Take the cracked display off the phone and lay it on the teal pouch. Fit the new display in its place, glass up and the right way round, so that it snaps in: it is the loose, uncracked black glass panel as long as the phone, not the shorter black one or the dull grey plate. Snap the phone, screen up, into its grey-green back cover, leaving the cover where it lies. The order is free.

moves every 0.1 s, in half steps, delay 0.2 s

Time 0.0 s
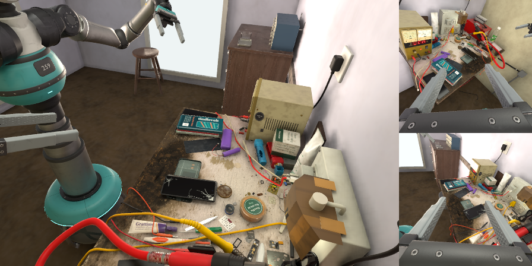C539 R440567333562537569576493436080e351581316 L475565474531541414421460453080e406586529

hold
R500504500 L500504500
R500516500e500516500 L500516500e500516500
R500534500e500534500 L500532500e500534500
R500548500e500546500 L500546500e500546500
R500554500e498550502 L500554500e496550497
R500548500e500546502 L500550500e498546500
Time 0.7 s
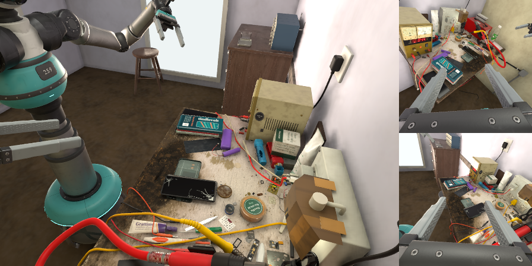C539 R439575333562537569576493436080e351588316 L475573474531541414421460453080e406592529

R500542500e500542500 L500544500e500542500
R500540500e500540500 L500542500e500542500
R500540500e500540500 L500540500e500540500
R500540500e500540500 L500538500e500540500
R500538500e500538500 L500536500e502538500
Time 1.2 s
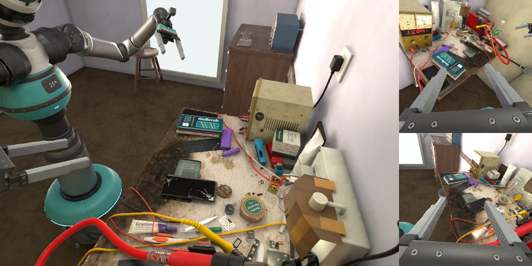C539 R440586333562537569576493436080e351600316 L475584474531541414421460453080e406604529

R500530500e502534498 L500530500e504534503
R500514500e503520496 L500516500e504520503
hold
hold
hold
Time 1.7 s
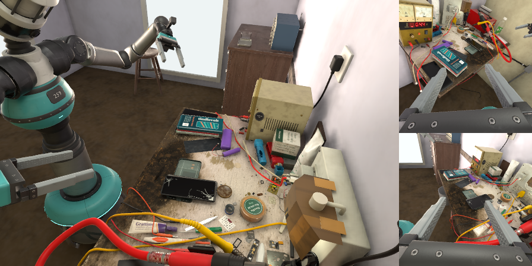C539 R439591333562537569576493436080e351606316 L475590474531541414421460453080e406611529

hold
R489502484500506500500 L503506476502496500500
R477502463500512500500 L503514452506492501500
R464502446500518500500 L504520425510488502500
R458500441500520500500 L509524410512484502500
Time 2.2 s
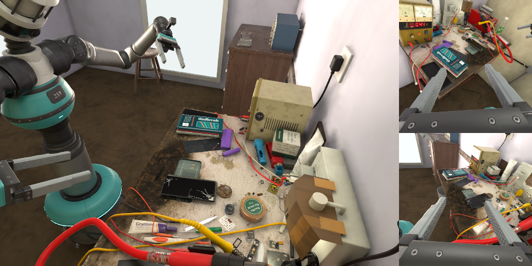C539 R436592328566536566572493431080e348607316 L476592467534544417424461448080e406611529

R464500452500516500500 L509524402512484502500
R476500467500512500500 L509526402512484502500e535482488
R489502484 L511528400512482502500e550490473
L509526400510482502500e562502453
L509526400512484502500e572514432
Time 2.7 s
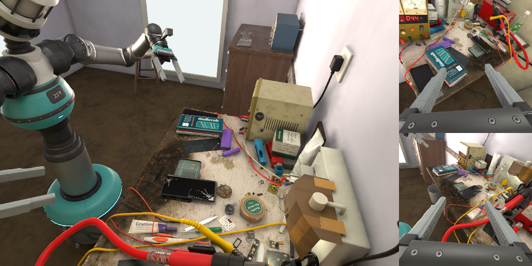C539 R429592319573536558564493423080e342609318 L479598444544553428433466434080e414607526

L509526400512484502500
L509524400512484500500
L509524402512484500500
L509524402512482500500
L509526402512482502500
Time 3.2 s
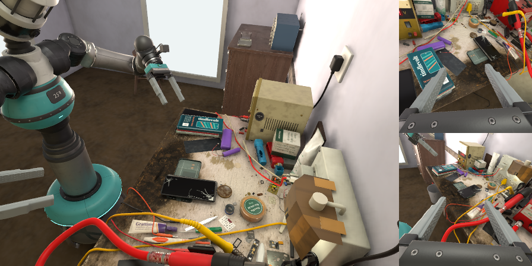C539 R429592319573536558564493424080e342609318 L481605417553561441444473422080e433611503

L509526402512484502500
L511526402512484500500
L510524404512484500500
L508524404512484502500e514472395
L508526404512484502500e513450403
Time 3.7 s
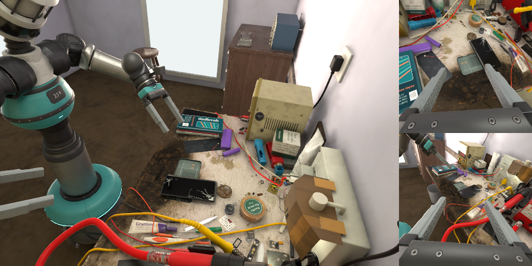C539 R429592319573536558564493424080e342609318 L484612388560568459459482410080e442609472

L510528404512482500500e508434404
L516534409512482500500e497438400
L522544417514480503500e482444395
L529554436513480505500e472454401
L533558455514480503500e462464411
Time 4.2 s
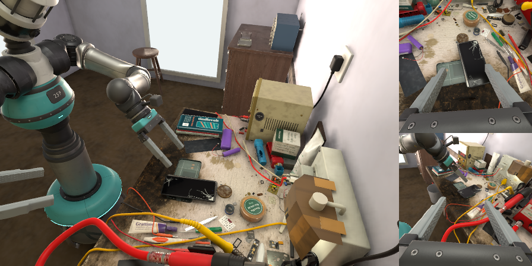C539 R429592319573536558564493424080e342609318 L488621365565573477474492404080e442594444

L531552475510484502500e466474432
L522536490506490501500
L515522499502494502500
L506512499
hold
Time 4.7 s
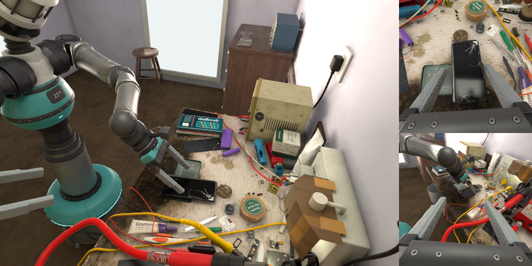C539 R429592319573536558564493424080e342609318 L494631359566575492487500401080e435589428

hold
hold
L511512494500500500497
L518522489500498498500
L516524491
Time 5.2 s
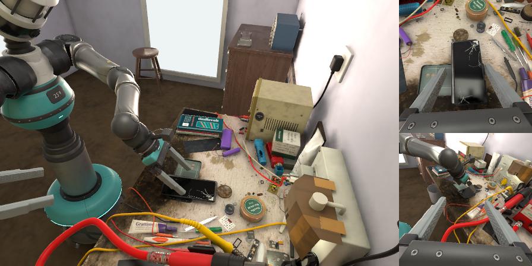C539 R429592319573536558564493424080e342609318 L496633358565575491487500401078e434589427

L509520496498500500500
L504512499
L502506500
hold
hold
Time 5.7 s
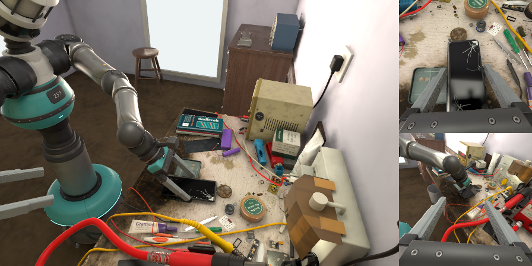C539 R429592319573536558564493424080e342609318 L498637357566575491488499401077e431590424

L500500500500500500496
hold
L500500498500500500496
L500500498500500500496
L500500500
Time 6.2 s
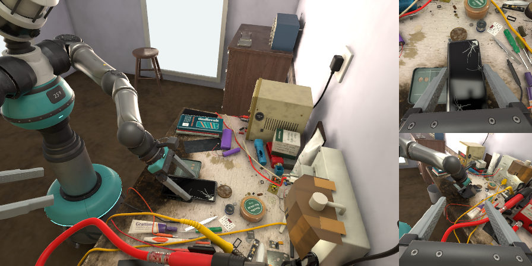C539 R429592319573536558564493424080e342609318 L498637357566575491488499401072e431590424

L500500502500500500496
L500496502
L502480502
L501462506
L502458513
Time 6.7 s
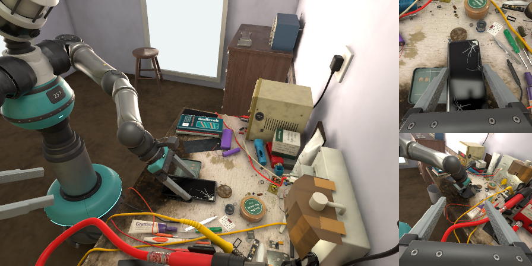C539 R429592319573536558564493424080e342609318 L498636357566575491488499401072e431590424

L503464517
L502478511
hold
hold
hold
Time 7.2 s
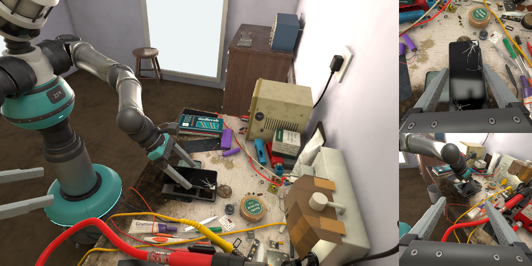C539 R429592319573536558564493424080e342609318 L498628360566575491488499401072e435587428

L503496525
L506492554502500500500
L512488584
L512486598
L514486607500500502500
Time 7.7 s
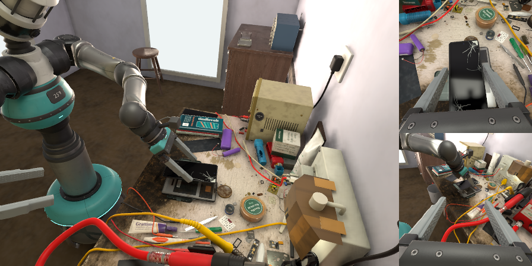C539 R429592319573536558564493424080e342609318 L500626372566575492488500401072e441587440

L513488611
L513490611502500502500
L514492609
L516496609
L515500611
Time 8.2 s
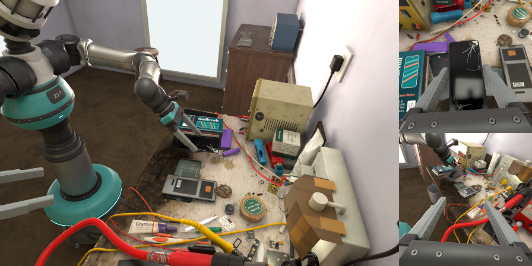C539 R429592319573536558564493424080e342609318 L503623399566575491487500401072e448588469

L514504609
L512506604
L513518592
L510530573
L505536540
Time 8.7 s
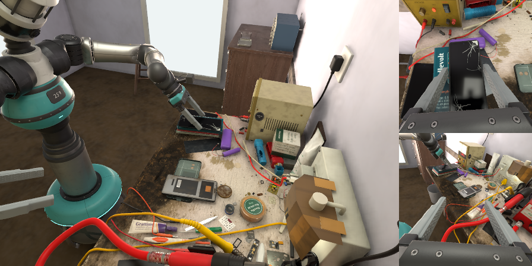C539 R429592319573536558564493424080e342609318 L507625427565575492487500401072e444590494

L502532513
L500520500
L500508500500500500510
hold
hold
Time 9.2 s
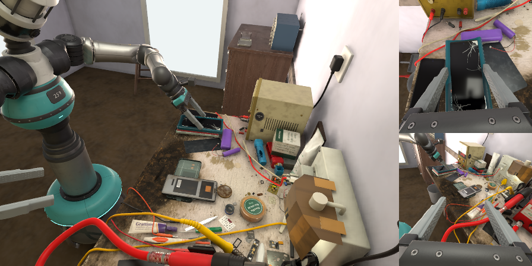C539 R429592319573536558564493424080e342609318 L507631432566575492487500401075e441593499

hold
hold
L500500500
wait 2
L498482510
L495468524500504500500
L491474555500510500500
L486492585500514502500
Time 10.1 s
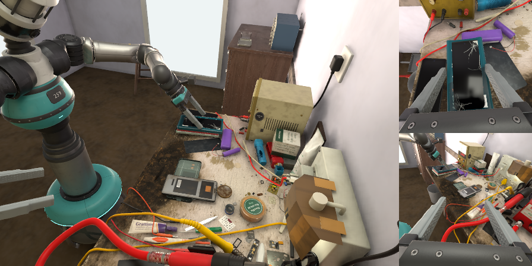C539 R429592319573536558564493424080e342609318 L507628434565575491486500401080e441591501

L482500594498514502500
L483500586498514500500
L488504563500510500500
R500500500 L492508541500506500500
L496506520
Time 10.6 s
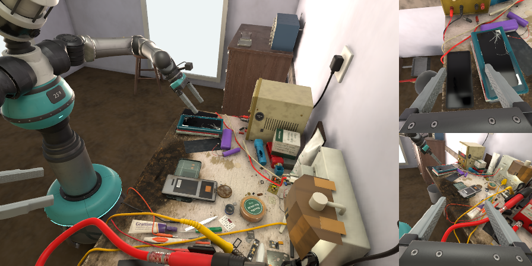C539 R429592319573536558564493424080e342609318 L503628457564575483474500403080e427588521

hold
L500502502
hold
hold
hold
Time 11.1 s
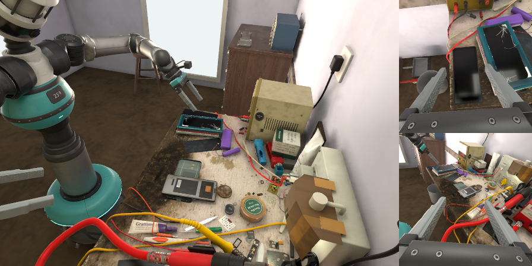C539 R429592319573536558564493424080e342609318 L502628459564575482473500404080e425588524

hold
L502518498500500498497
L504536499501500496500
L508548500e500510498
L511546498
R500500500 L509536498
L505526497
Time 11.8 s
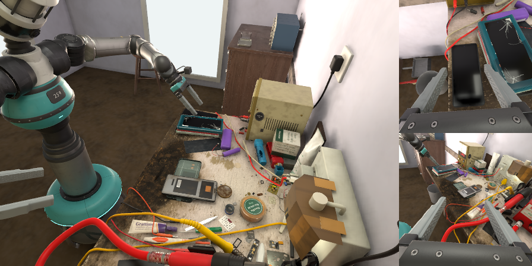C539 R429592319573536558564493424080e342609318 L504637458565574483474501404077e425590523

L502512498
L502504500
hold
hold
L500500500498500500493
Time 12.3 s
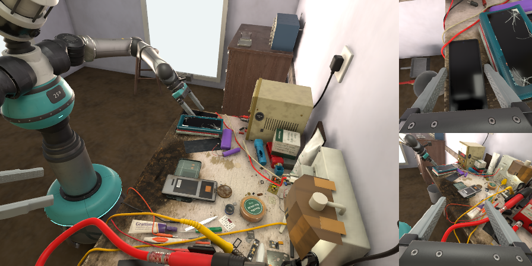C539 R429592319573536558564493424080e342609318 L505641458565574483473501404077e425592522

hold
L500500500500500500500
L500500500500500500493
hold
hold
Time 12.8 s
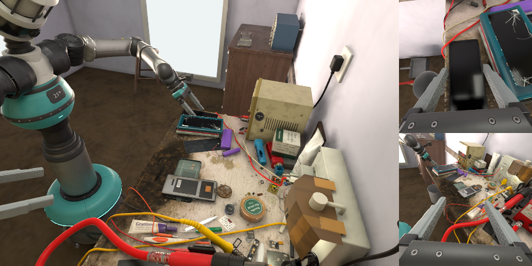C539 R429592319573536558564493424080e342609318 L505641458565574482473500404072e425592522

L498498500
L485492503
L476478508
L478456506
L487440504
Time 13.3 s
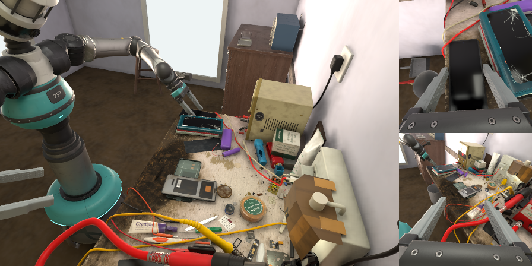C539 R429592319573536558564493424080e342609318 L502639459565574482473500404072e423591524

L494444501
L496460501
L498480500
hold
hold
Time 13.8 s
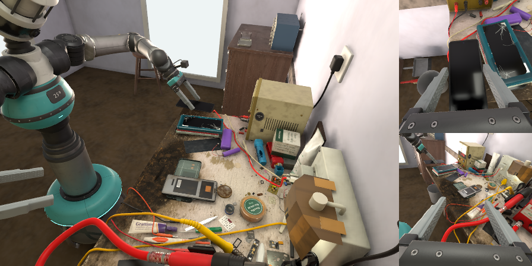C539 R429592319573536558564493424080e342609318 L500627459565574482473500404072e422587526

hold
L500500500
hold
hold
hold
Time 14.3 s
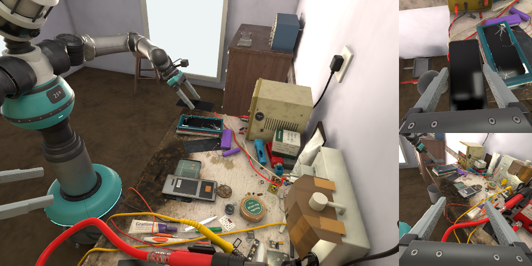C539 R429592319573536558564493424080e342609318 L500627459565574482473500404072e423587526

hold
hold
hold
hold
hold
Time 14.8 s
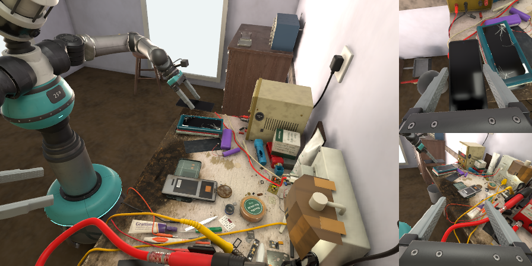C539 R429592319573536558564493424080e342609318 L500627459565574482473500404072e423587526

hold
hold
hold
hold
hold
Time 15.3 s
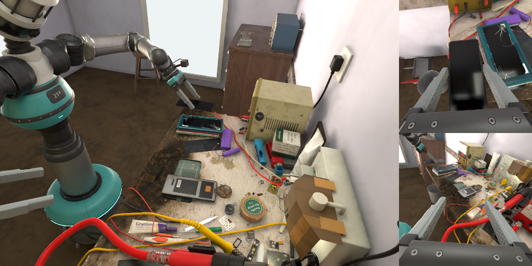C539 R429592319573536558564493424080e342609318 L500627459565574482473500404072e423587526

hold
hold
L498496479
L497492455
L496490428e546504454
L493490409502498500500e557504438
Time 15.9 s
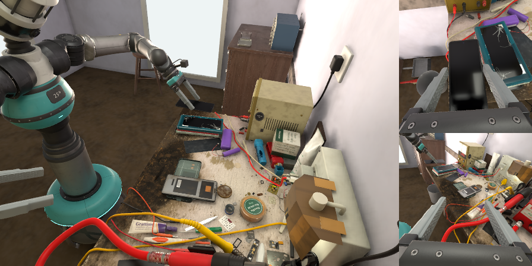C539 R429592319573536558564493424080e342609318 L499626455565574482473500404072e425588523

L491494400502496500500
L491498400500494500500
L492500403500494500500
L493502401500494500500
L491502400500494500500
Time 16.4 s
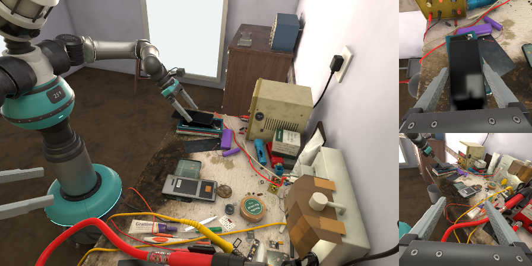C539 R429592319573536558564493424080e342609318 L497625429565574485477500403072e440590503

L491502400500494502500e530500398
L491504400500494502500e524494399
L490506402500494500500
L490510402500494500500
L493510401500496500500
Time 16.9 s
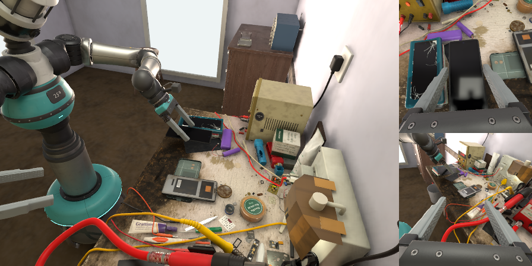C539 R429592319573536558564493424080e342610317 L495626402565575489483500401072e448591476

L492514403
L490516404
L491518409
L492520417
L495516440
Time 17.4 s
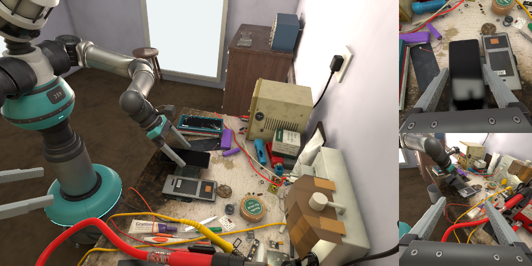C539 R429592319573537558564493424080e342609317 L493631374565576491485500401072e444591449

L497508461
L500504480
L500502492
hold
hold
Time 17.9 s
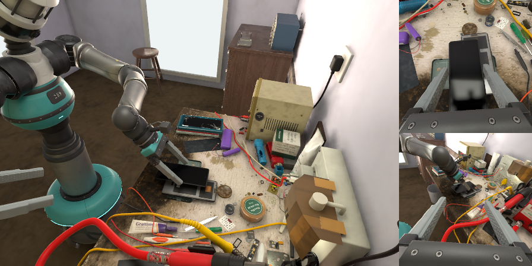C539 R429592319573536558564493424080e342609317 L492633366565575490485500401072e440591439

hold
L509502487500498498500
L519506473498498498500
L525508464498500498500
L525508464499500496500
L517510473499500496500
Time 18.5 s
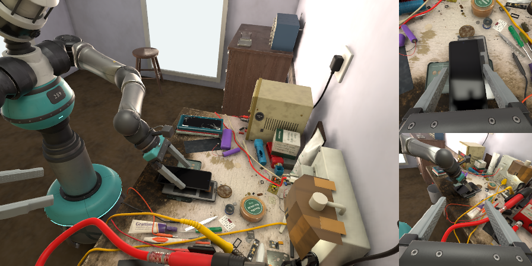C539 R429592319573536558564493424080e342609317 L496634362566575491486500401072e437591432

L511512484
L505514495e494496491
L500512498e498494498
L500510500
L498512500
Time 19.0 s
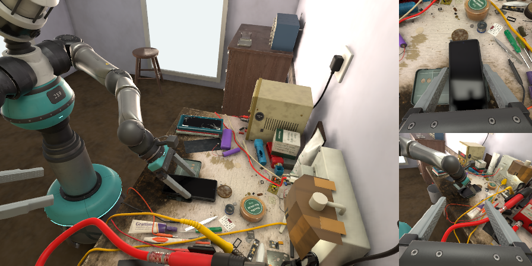C539 R429592319573536558564493424080e342609318 L498637358567574490486500401072e433590427

hold
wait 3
L500504500
L502500500
L502498500
L500498500500500500510
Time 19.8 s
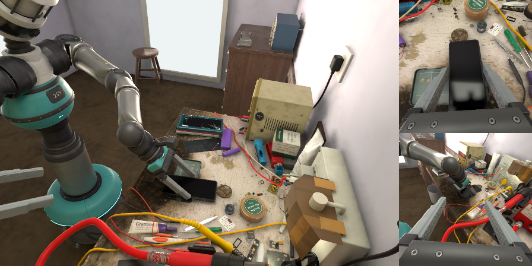C539 R429592319573536558564493424080e342609318 L498637358567574490486500401072e433590426

hold
hold
hold
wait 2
L493478503
R504502503500502502500 L488456510
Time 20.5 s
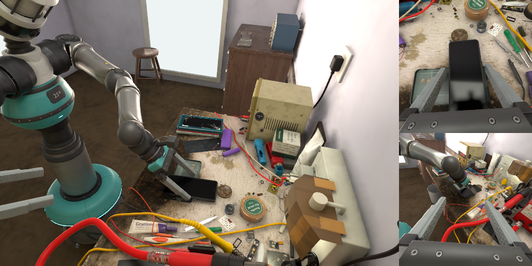C539 R429592319573536558564493424080e342609318 L498637358567574490486500401080e433590426

R518508514499506506500 L497442534500496500500
R537518528498512512500 L511442561500490502500
R557528542495518517500 L523448582500488502500
R571534553494522521500 L530456589502488500500
R577536556493522523500e516456481 L531462592502488500500
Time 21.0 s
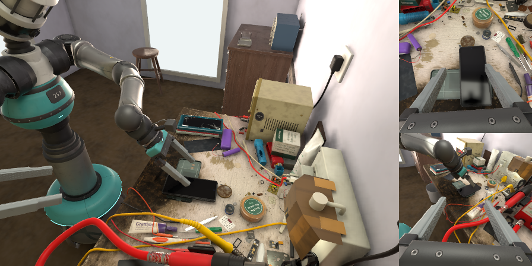C539 R435594323574542553560496420080e342608317 L498624367567574493490499400080e441584439

R573536553494522521500e540468485 L530462587500488502500
R554526539495518515500e546494495 L522472565500490502500
R534514523498512510500e538508501 L515482538502494500500
R524512515499508506500e534512504 L509490526502496500500
R523510517499506506500e532510504 L508490524500496500500
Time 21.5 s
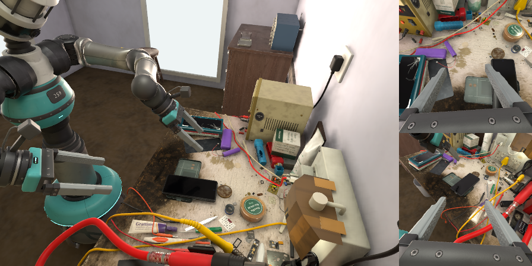C539 R452603335573558536545500411080e351602314 L505615388567574499500499400080e446581453

R523510517499506506500e530508504 L507490526500496500500
R521508516497506506500e548528515 L510490524500496500500
R521508516497506506500e583574545 L509490526500496500500
R531514520498510508500e614594573 L512486535500496500500
R542522526497516514500e630580595 L517478548502494500500
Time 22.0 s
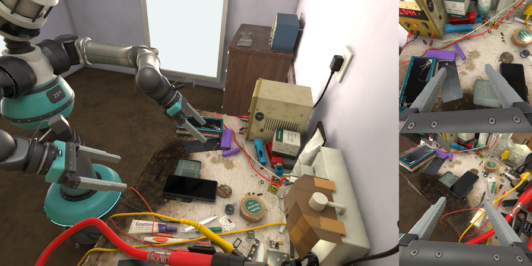C539 R459606340571563531539501408080e364611319 L508612396567574502504499400080e447579458

R548524534495518515500e624550597 L521472559502492500500
R559530542494518519500e615526602 L524470568500490500500
R570536548494522521500e606508606 L526470574500490500500
R576538551493524525500e596496606 L526470568500490500500
R574542547493526525500e580486601 L517478548500492502500
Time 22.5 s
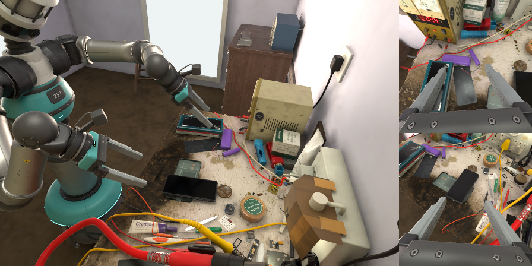C539 R471612348566573520526503403080e395623345 L513606410567574507510500401080e448576468

R570546540493526523500e563480594 L507488526
R565550531495528524500e552476590 L504496511
R556552517496530522500e541474581
R546554507499528518500e533474572
R533546500499522514500e522478555
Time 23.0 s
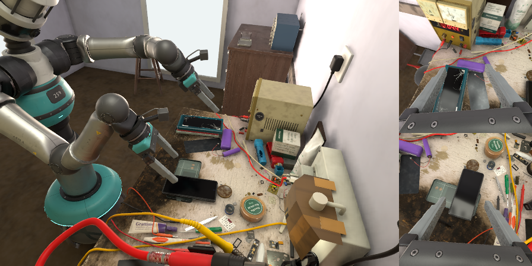C539 R489624359550587502501502400080e412617370 L516602419566575509514500401080e448575472

R521534498498516510500e516482536
R513520496499510506500e508488522
R506510499e503496515
Re500500508
hold
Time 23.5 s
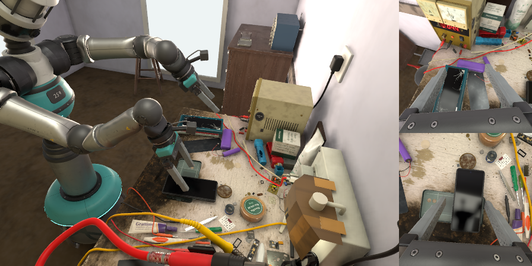C539 R496633360540592495486500401080e416613379 L516602419566574510515500401080e448575472

L500500502
hold
hold
hold
R506518491500500502497
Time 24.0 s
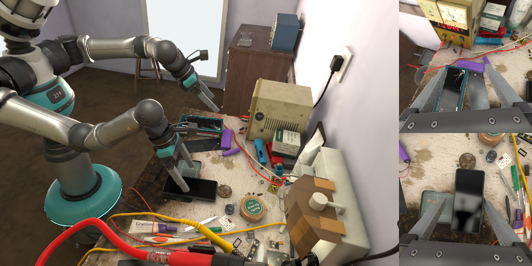C539 R496634360540591494486500401080e416613380 L516602419566574510514500401080e448575472

R513534486 L500500500
R512534488
R509526494
R505516497
hold
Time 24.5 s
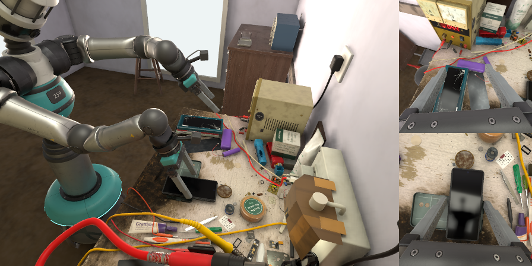C539 R498640357539592494486500401077e416613378 L516602419566574510515500401080e448575472

hold
hold
R500500500500500502493
hold
R500500500500500500493
hold
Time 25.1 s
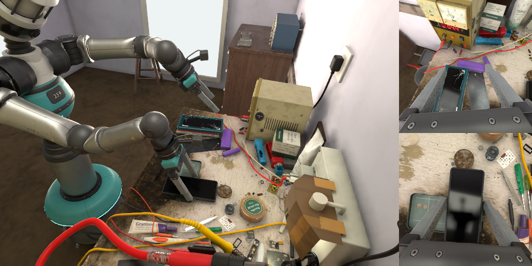C539 R498641357539592494486500401072e416613378 L516602419566574510514500401080e448575472

hold
R500500500500500500493
R500494500500500500504
R500484500500498500500
R500480502500494498500
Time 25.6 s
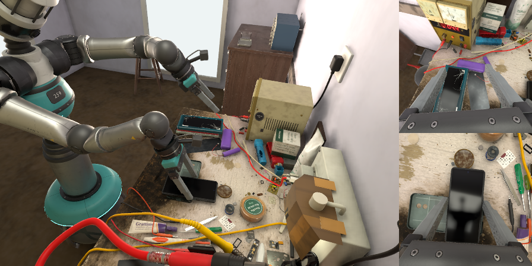C539 R498641357539592494486500401072e416613378 L516602419566574510514500401080e448575472

R500482502500486498500
R500490500500484498500
R500492500500486498500
R500496500500492500500
R500498500
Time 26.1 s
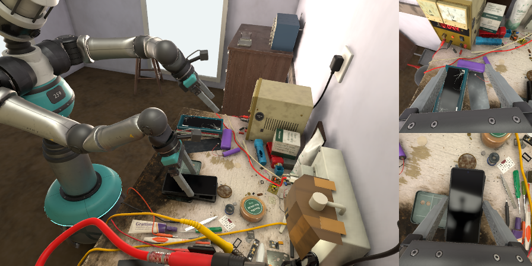C539 R498637357541591498495500400072e417612377 L516602419566574510514500401080e448575472

hold
hold
R500504500500506500500
R500508500500514500500
R500510500500516500500
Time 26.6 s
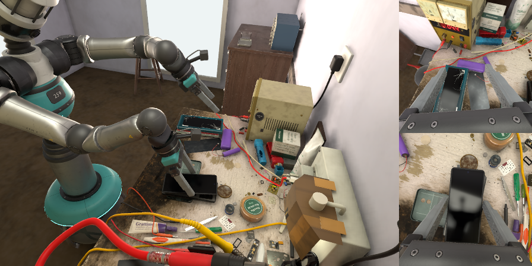C539 R498637357540591498495500400072e417612377 L516602419566574510514500401080e448575472

R500510498500516500500
R500514498
R500518500
R498516500
R498512500
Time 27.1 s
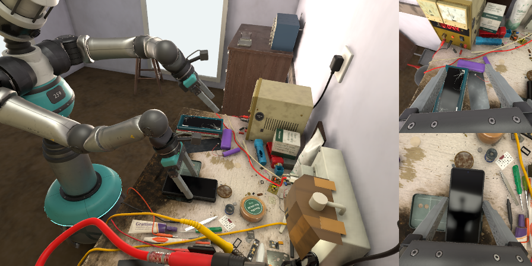C539 R498640357540592494486500401072e416614379 L516602419566574510515500401080e448575472

R498514502
R498518502500500502500
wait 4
R498508502
R498498502
R500488502
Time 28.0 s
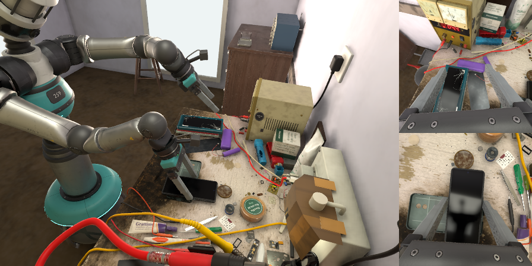C539 R498641357541591494486499401072e415615379 L516602419566574510514500401080e448575472

R502480500500496502500
R502478500500490500500
R500484500500484500500
R500490500500484500500
R500492500500490500500
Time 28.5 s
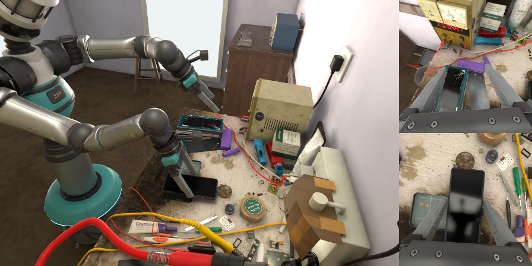C539 R498638358540592496491499400072e417612378 L516602419566574510515500401080e448575472

R500494500500496498500
R500496500500498498500
hold
hold
hold
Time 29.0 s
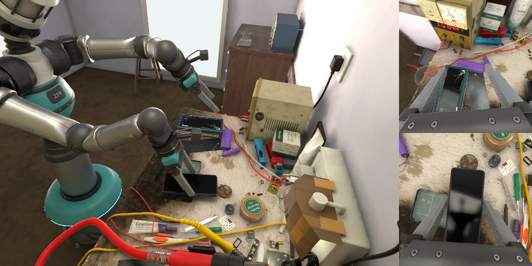C539 R498637358540592499498500400072e417612377 L516602419566574510514500401080e448575472

R498498502500492500500
R493498505500484500500
R491498506500476500500
R488500508500468500500
R489500506500466500500
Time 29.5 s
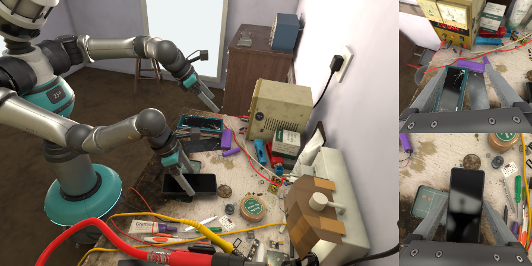C539 R497636358540592503509500400072e416612376 L516602419566574510514500401080e448575472

R489500506500466500500
R488500508500464500500
R486500510500464500500
R486498508500466500500
R486498508500466500500e498494477
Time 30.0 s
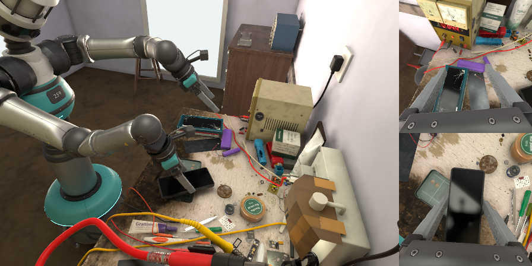C539 R493637361536591517543500410072e416612373 L516602419566574510514500401080e448575472

R488498508500464500500
R489500506500464500500
R486500508500466500500
R486500508500466500500
R486498508500466500500
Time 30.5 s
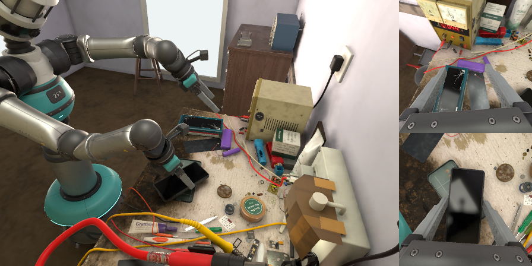C539 R490637363529591529570500429072e416610368 L516602419566574510514500401080e448575472

R486498508500466500500
R487500506498464500500
R487500506500464500500
R487498506500466500500
R486498508500466500500
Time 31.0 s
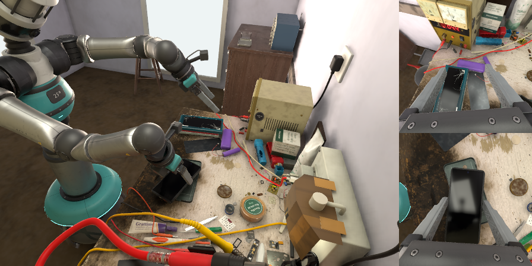C539 R487637364519591536588500453072e417606365 L516602419566574510514500401080e448575472

R486500508500468500500
R489500504500470500500
R491498502500478500500
R495498503500486500500
hold
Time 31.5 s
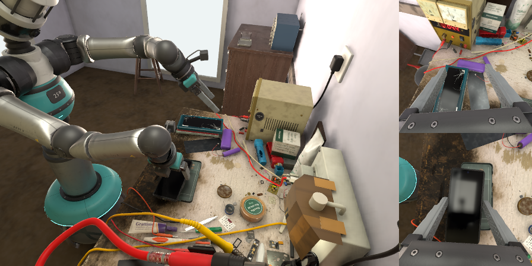C539 R484637366508591540598500479072e418601363 L516602419566574510514500401080e448575472

R500500500500498500500
R500498500
hold
hold
hold
R513500507500498498500
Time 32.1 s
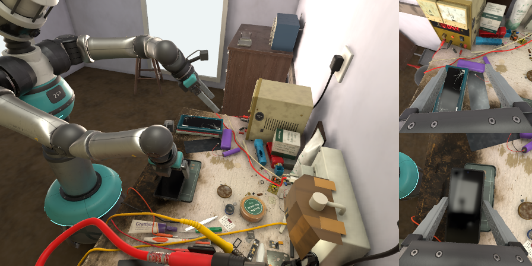C539 R483637366507591540598500482072e418601363 L516602419566574510514500401080e448575472

R526502513501498496500
R535504517499498494500
R536504515
R527506509501500496500
R515510505
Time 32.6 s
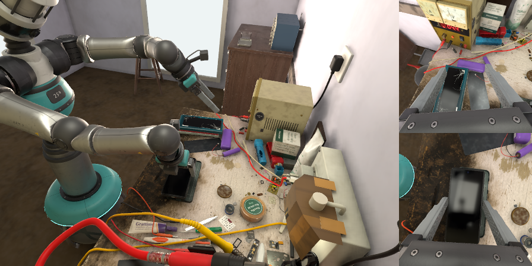C539 R491638369509591541599497483072e420593364 L516602419566574510515500401080e448575472

R506512501
R502506500
R500506500
R500506500
R500508500
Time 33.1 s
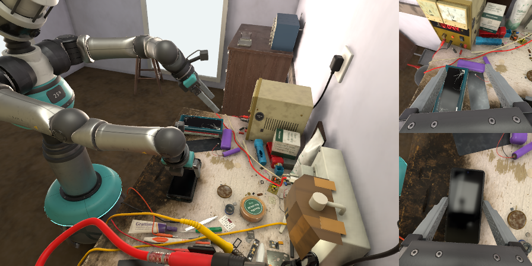C539 R492640370510591541599496483072e421590364 L516602419566574510514500401080e448575472

R500506500
R498502502
R496500501500500502500
R491502502501500506500
R489500502501500506500
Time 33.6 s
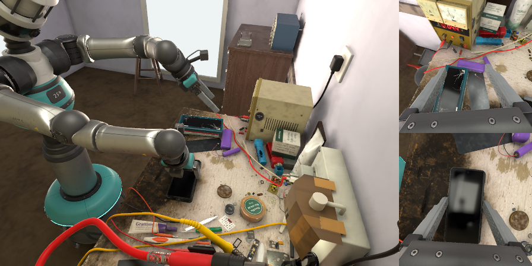C539 R491642370510591541599497483072e421591364 L516602419566574510514500401080e448575472

R492504498
R498508498
R498512498
R498518498
hold
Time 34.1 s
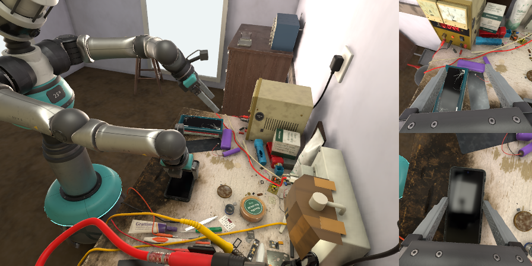C539 R490642370507591541599500483072e421590364 L516602419566574510514500401080e448575472

hold
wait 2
R500510500
R500500500
R500494502
R500488502
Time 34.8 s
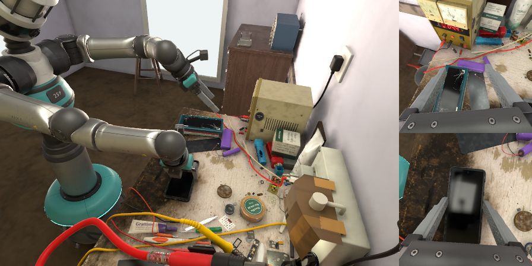C539 R490642370507591542599500483072e421590364 L516602419566574510514500401080e448575472

hold
hold
R500498500
hold
R502498498500500500490
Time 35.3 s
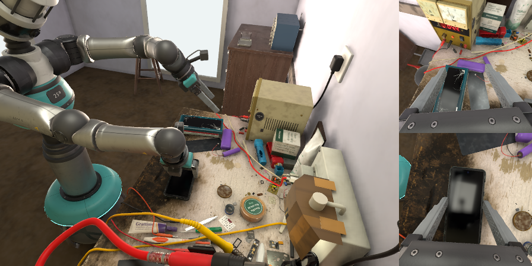C539 R490641370507591541599500483072e421591364 L516602419566574510515500401080e448575472

R504500499500500498500
R509502498499500496500
R509506498
R506504499501500496500
R502502498
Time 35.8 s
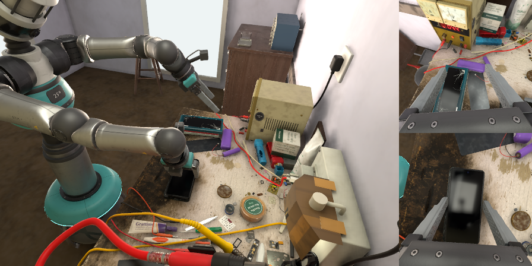C539 R491641370509591541599498483072e421587364 L516602419566574510514500401080e448575472

R500504500500500500510
R502500500
hold
hold
R500498500
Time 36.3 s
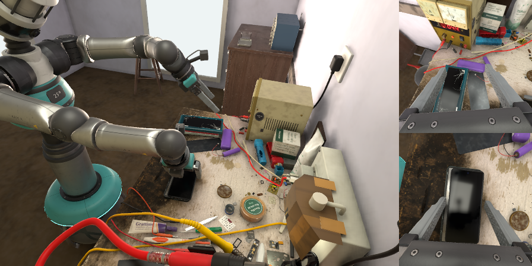C539 R492642370510591541599497483080e421587364 L516602419566574510514500401080e448575472

R499482496498500498500
R495462493499500496500
R487446493499504494500
R480436496499506494500
R472434497500508492500e486542487
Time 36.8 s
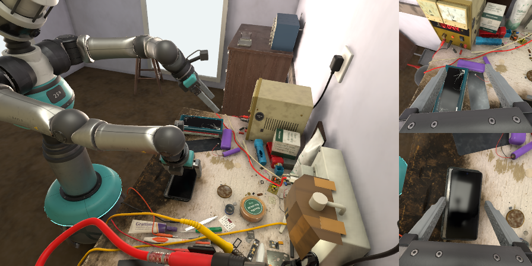C539 R491636369512591540598495483080e420594364 L516602419566574510514500401080e448575472

R470434498500510492500e476532455
R464436499497510493500e470516433
R461434501499510494500e471500431
R465438503499508494500e475490442
R473454501501506496500e481488460
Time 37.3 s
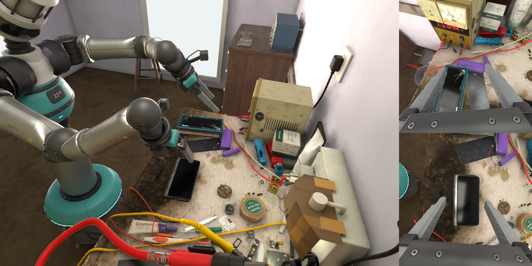C539 R483616368524590536595485473080e414601353 L516602419566574510514500401080e448575472

R485470501503504496500e492490478
R494486499502502498500e496496491
hold
R500500500
hold
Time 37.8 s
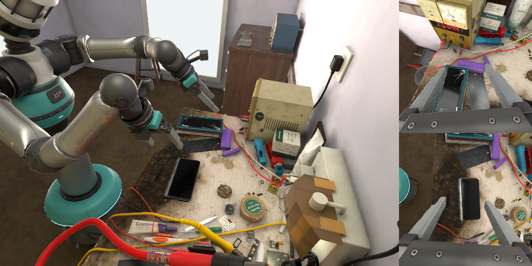C539 R479609368527589535594483470080e411599347 L516602419566574510515500401080e448575472

R504508501498500502500
R512526500495498505500e504490499
R522548500490494510500e505480497 L500500500
R531570498487490516500e513472509
R537582499484490517500e525472531
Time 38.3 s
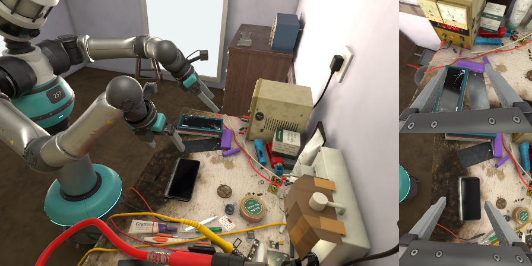C539 R482617368521593531596487474080e412597347 L516602419566574510515500401080e448575472

R538582501485490515500e532470547
R533572500485492513500
R523552498488494510500
R515530499493496505500
R508512500496498501500
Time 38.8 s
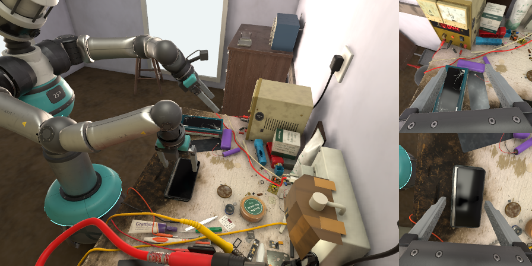C539 R490635368506598521598498482080e419589359 L516602419566574510515500401080e448575472

R504506501
hold
hold
hold
R504514503502500502500
R507528505
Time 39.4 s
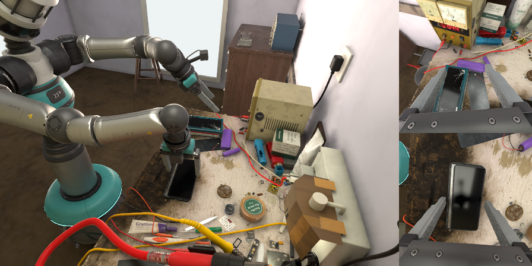C539 R490636368506598520599498483080e420587361 L516602419566574510514500401080e448575472

R507528507500500502500
R504522503
R500512502
R498506502
R496502499502500502500
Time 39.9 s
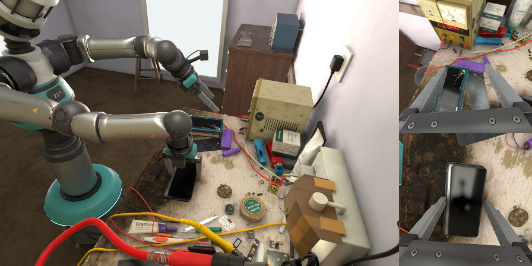C539 R491642369504598520599499483080e422586366 L516602419566574510515500401080e448575472

hold
R498500502500500502500
hold
R500500500500500500493
R500500500
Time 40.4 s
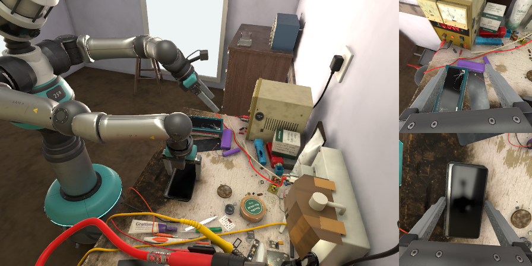C539 R491643369503598521599501483080e422585366 L516602419566574510514500401080e448575472

hold
R500500500500500500493
R500500500
R500500500500500500493
R498494500
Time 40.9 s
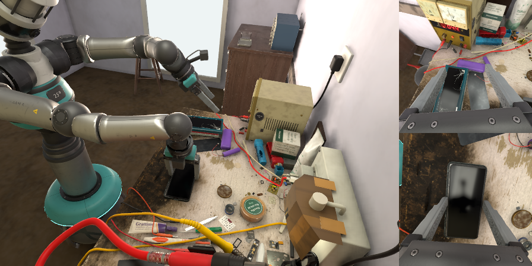C539 R491642369503598521599500483072e422586366 L516602419566574510514500401080e448575472

R496480499
R485476495
R469480490
R462488487
R467492490
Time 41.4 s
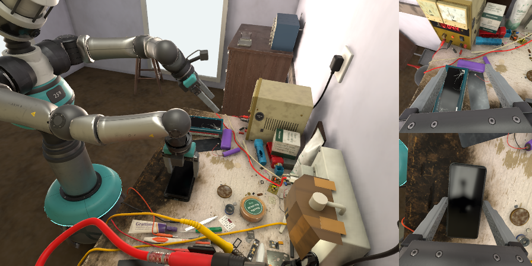C539 R489639369503598520599500483072e419591359 L516602419566574510514500401080e448575472

R480496496
R490498498
hold
hold
R500500500
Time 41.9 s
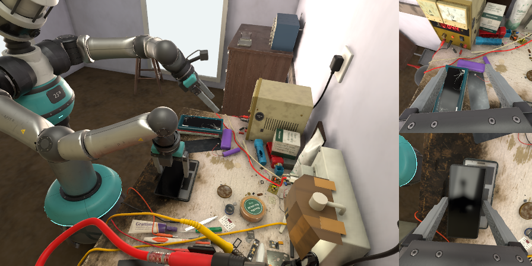C539 R482637367503598521598501483072e416596354 L516602419566574510515500401080e448575472

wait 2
R517506505
R534512513
R538514515
R530514512498502500500
R519514506
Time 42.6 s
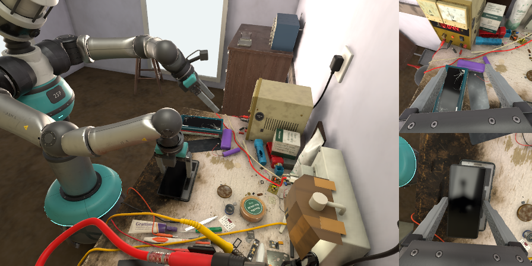C539 R488639369503598521599501483072e420590360 L516602419566574510515500401080e448575472

R508516502
R502516500
R500514498
R500514500
R500518498
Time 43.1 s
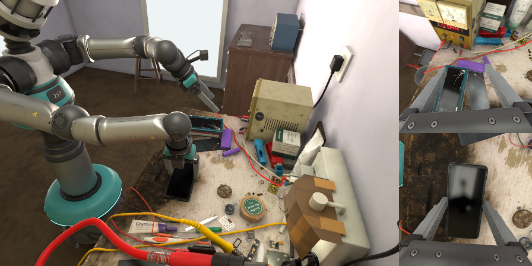C539 R490643370503598520598501482072e421588365 L516602419566574510514500401080e448575472

R500520498
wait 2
R500518498
R500512498
R500504500
R500496500
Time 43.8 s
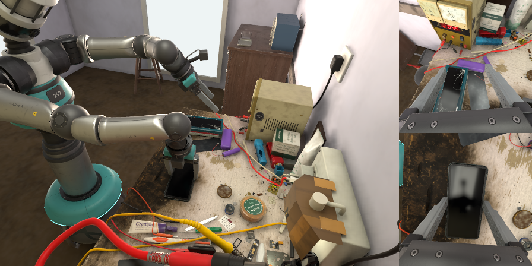C539 R490643370503598520598501482072e421587365 L516602419566574510514500401080e448575472

R500488500
hold
R500492500
hold
hold
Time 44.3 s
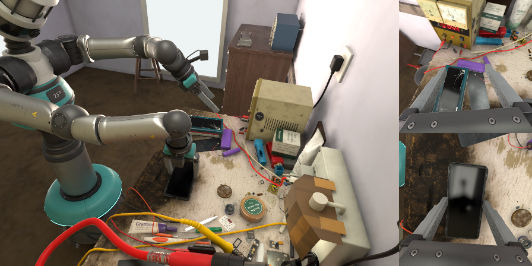C539 R490641370503598520598501482072e421587365 L516602419566574510515500401080e448575472

hold
R504500499500500498500
R509500498
R508502500500500498500
R506502501498500498500
R502504498
R500502498
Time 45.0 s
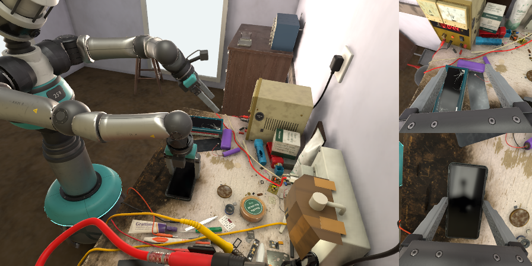C539 R491642370504598521598499482072e422586366 L516602419566574510515500401080e448575472

R500502500
R500502502500500500510
hold
hold
R500502498
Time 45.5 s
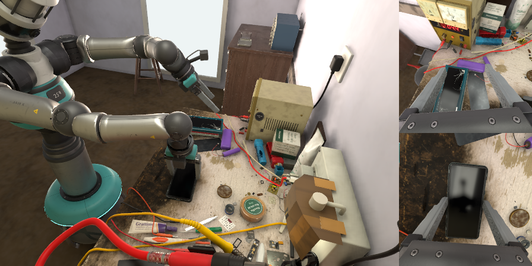C539 R492642370505598520598499482080e422586366 L516602419566574510514500401080e448575472

hold
hold
hold
R498482500500500498500
R496460497501500496500
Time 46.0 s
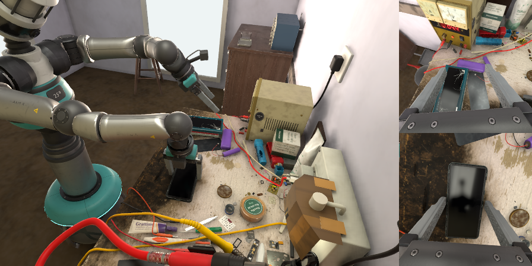C539 R492642369505598520598499482080e422585367 L516602419566574510514500401080e448575472

R489442496503502493500
R480432498506504489500
R466424497509506487500e464534434
R459418500513508484500e462524432
R457422502513506484500e462508434
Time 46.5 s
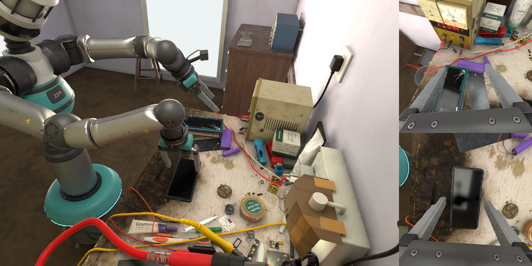C539 R489629369512597523598492480080e417592353 L516602419566574510514500401080e448575472

R461430501512506488500e466492443
R471446503510504492500e474484456
R483464503507502493500e481486470
R491482502e489490484
hold
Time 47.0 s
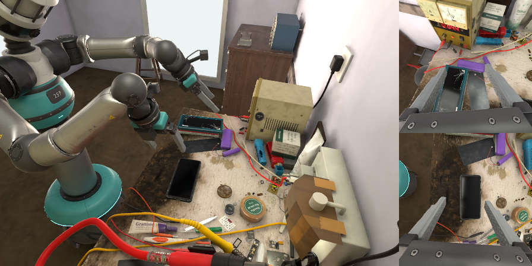C539 R480611369525592530595483473080e408592340 L516602419566574510514500401080e448575472

hold
hold
hold
hold
hold
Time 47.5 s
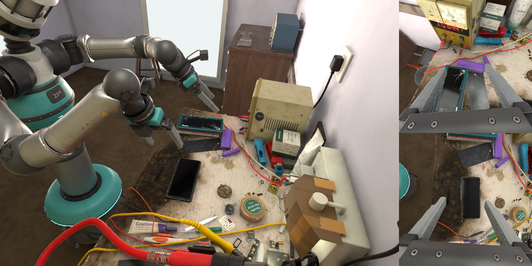C539 R479610369526591531595482473080e408591339 L516602419566574510514500401080e448575472

hold
hold
hold
hold
hold
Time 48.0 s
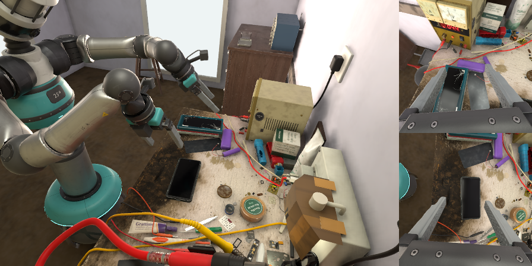C539 R479610369526591531595482473080e408591339 L516602419566574510514500401080e448575472

done
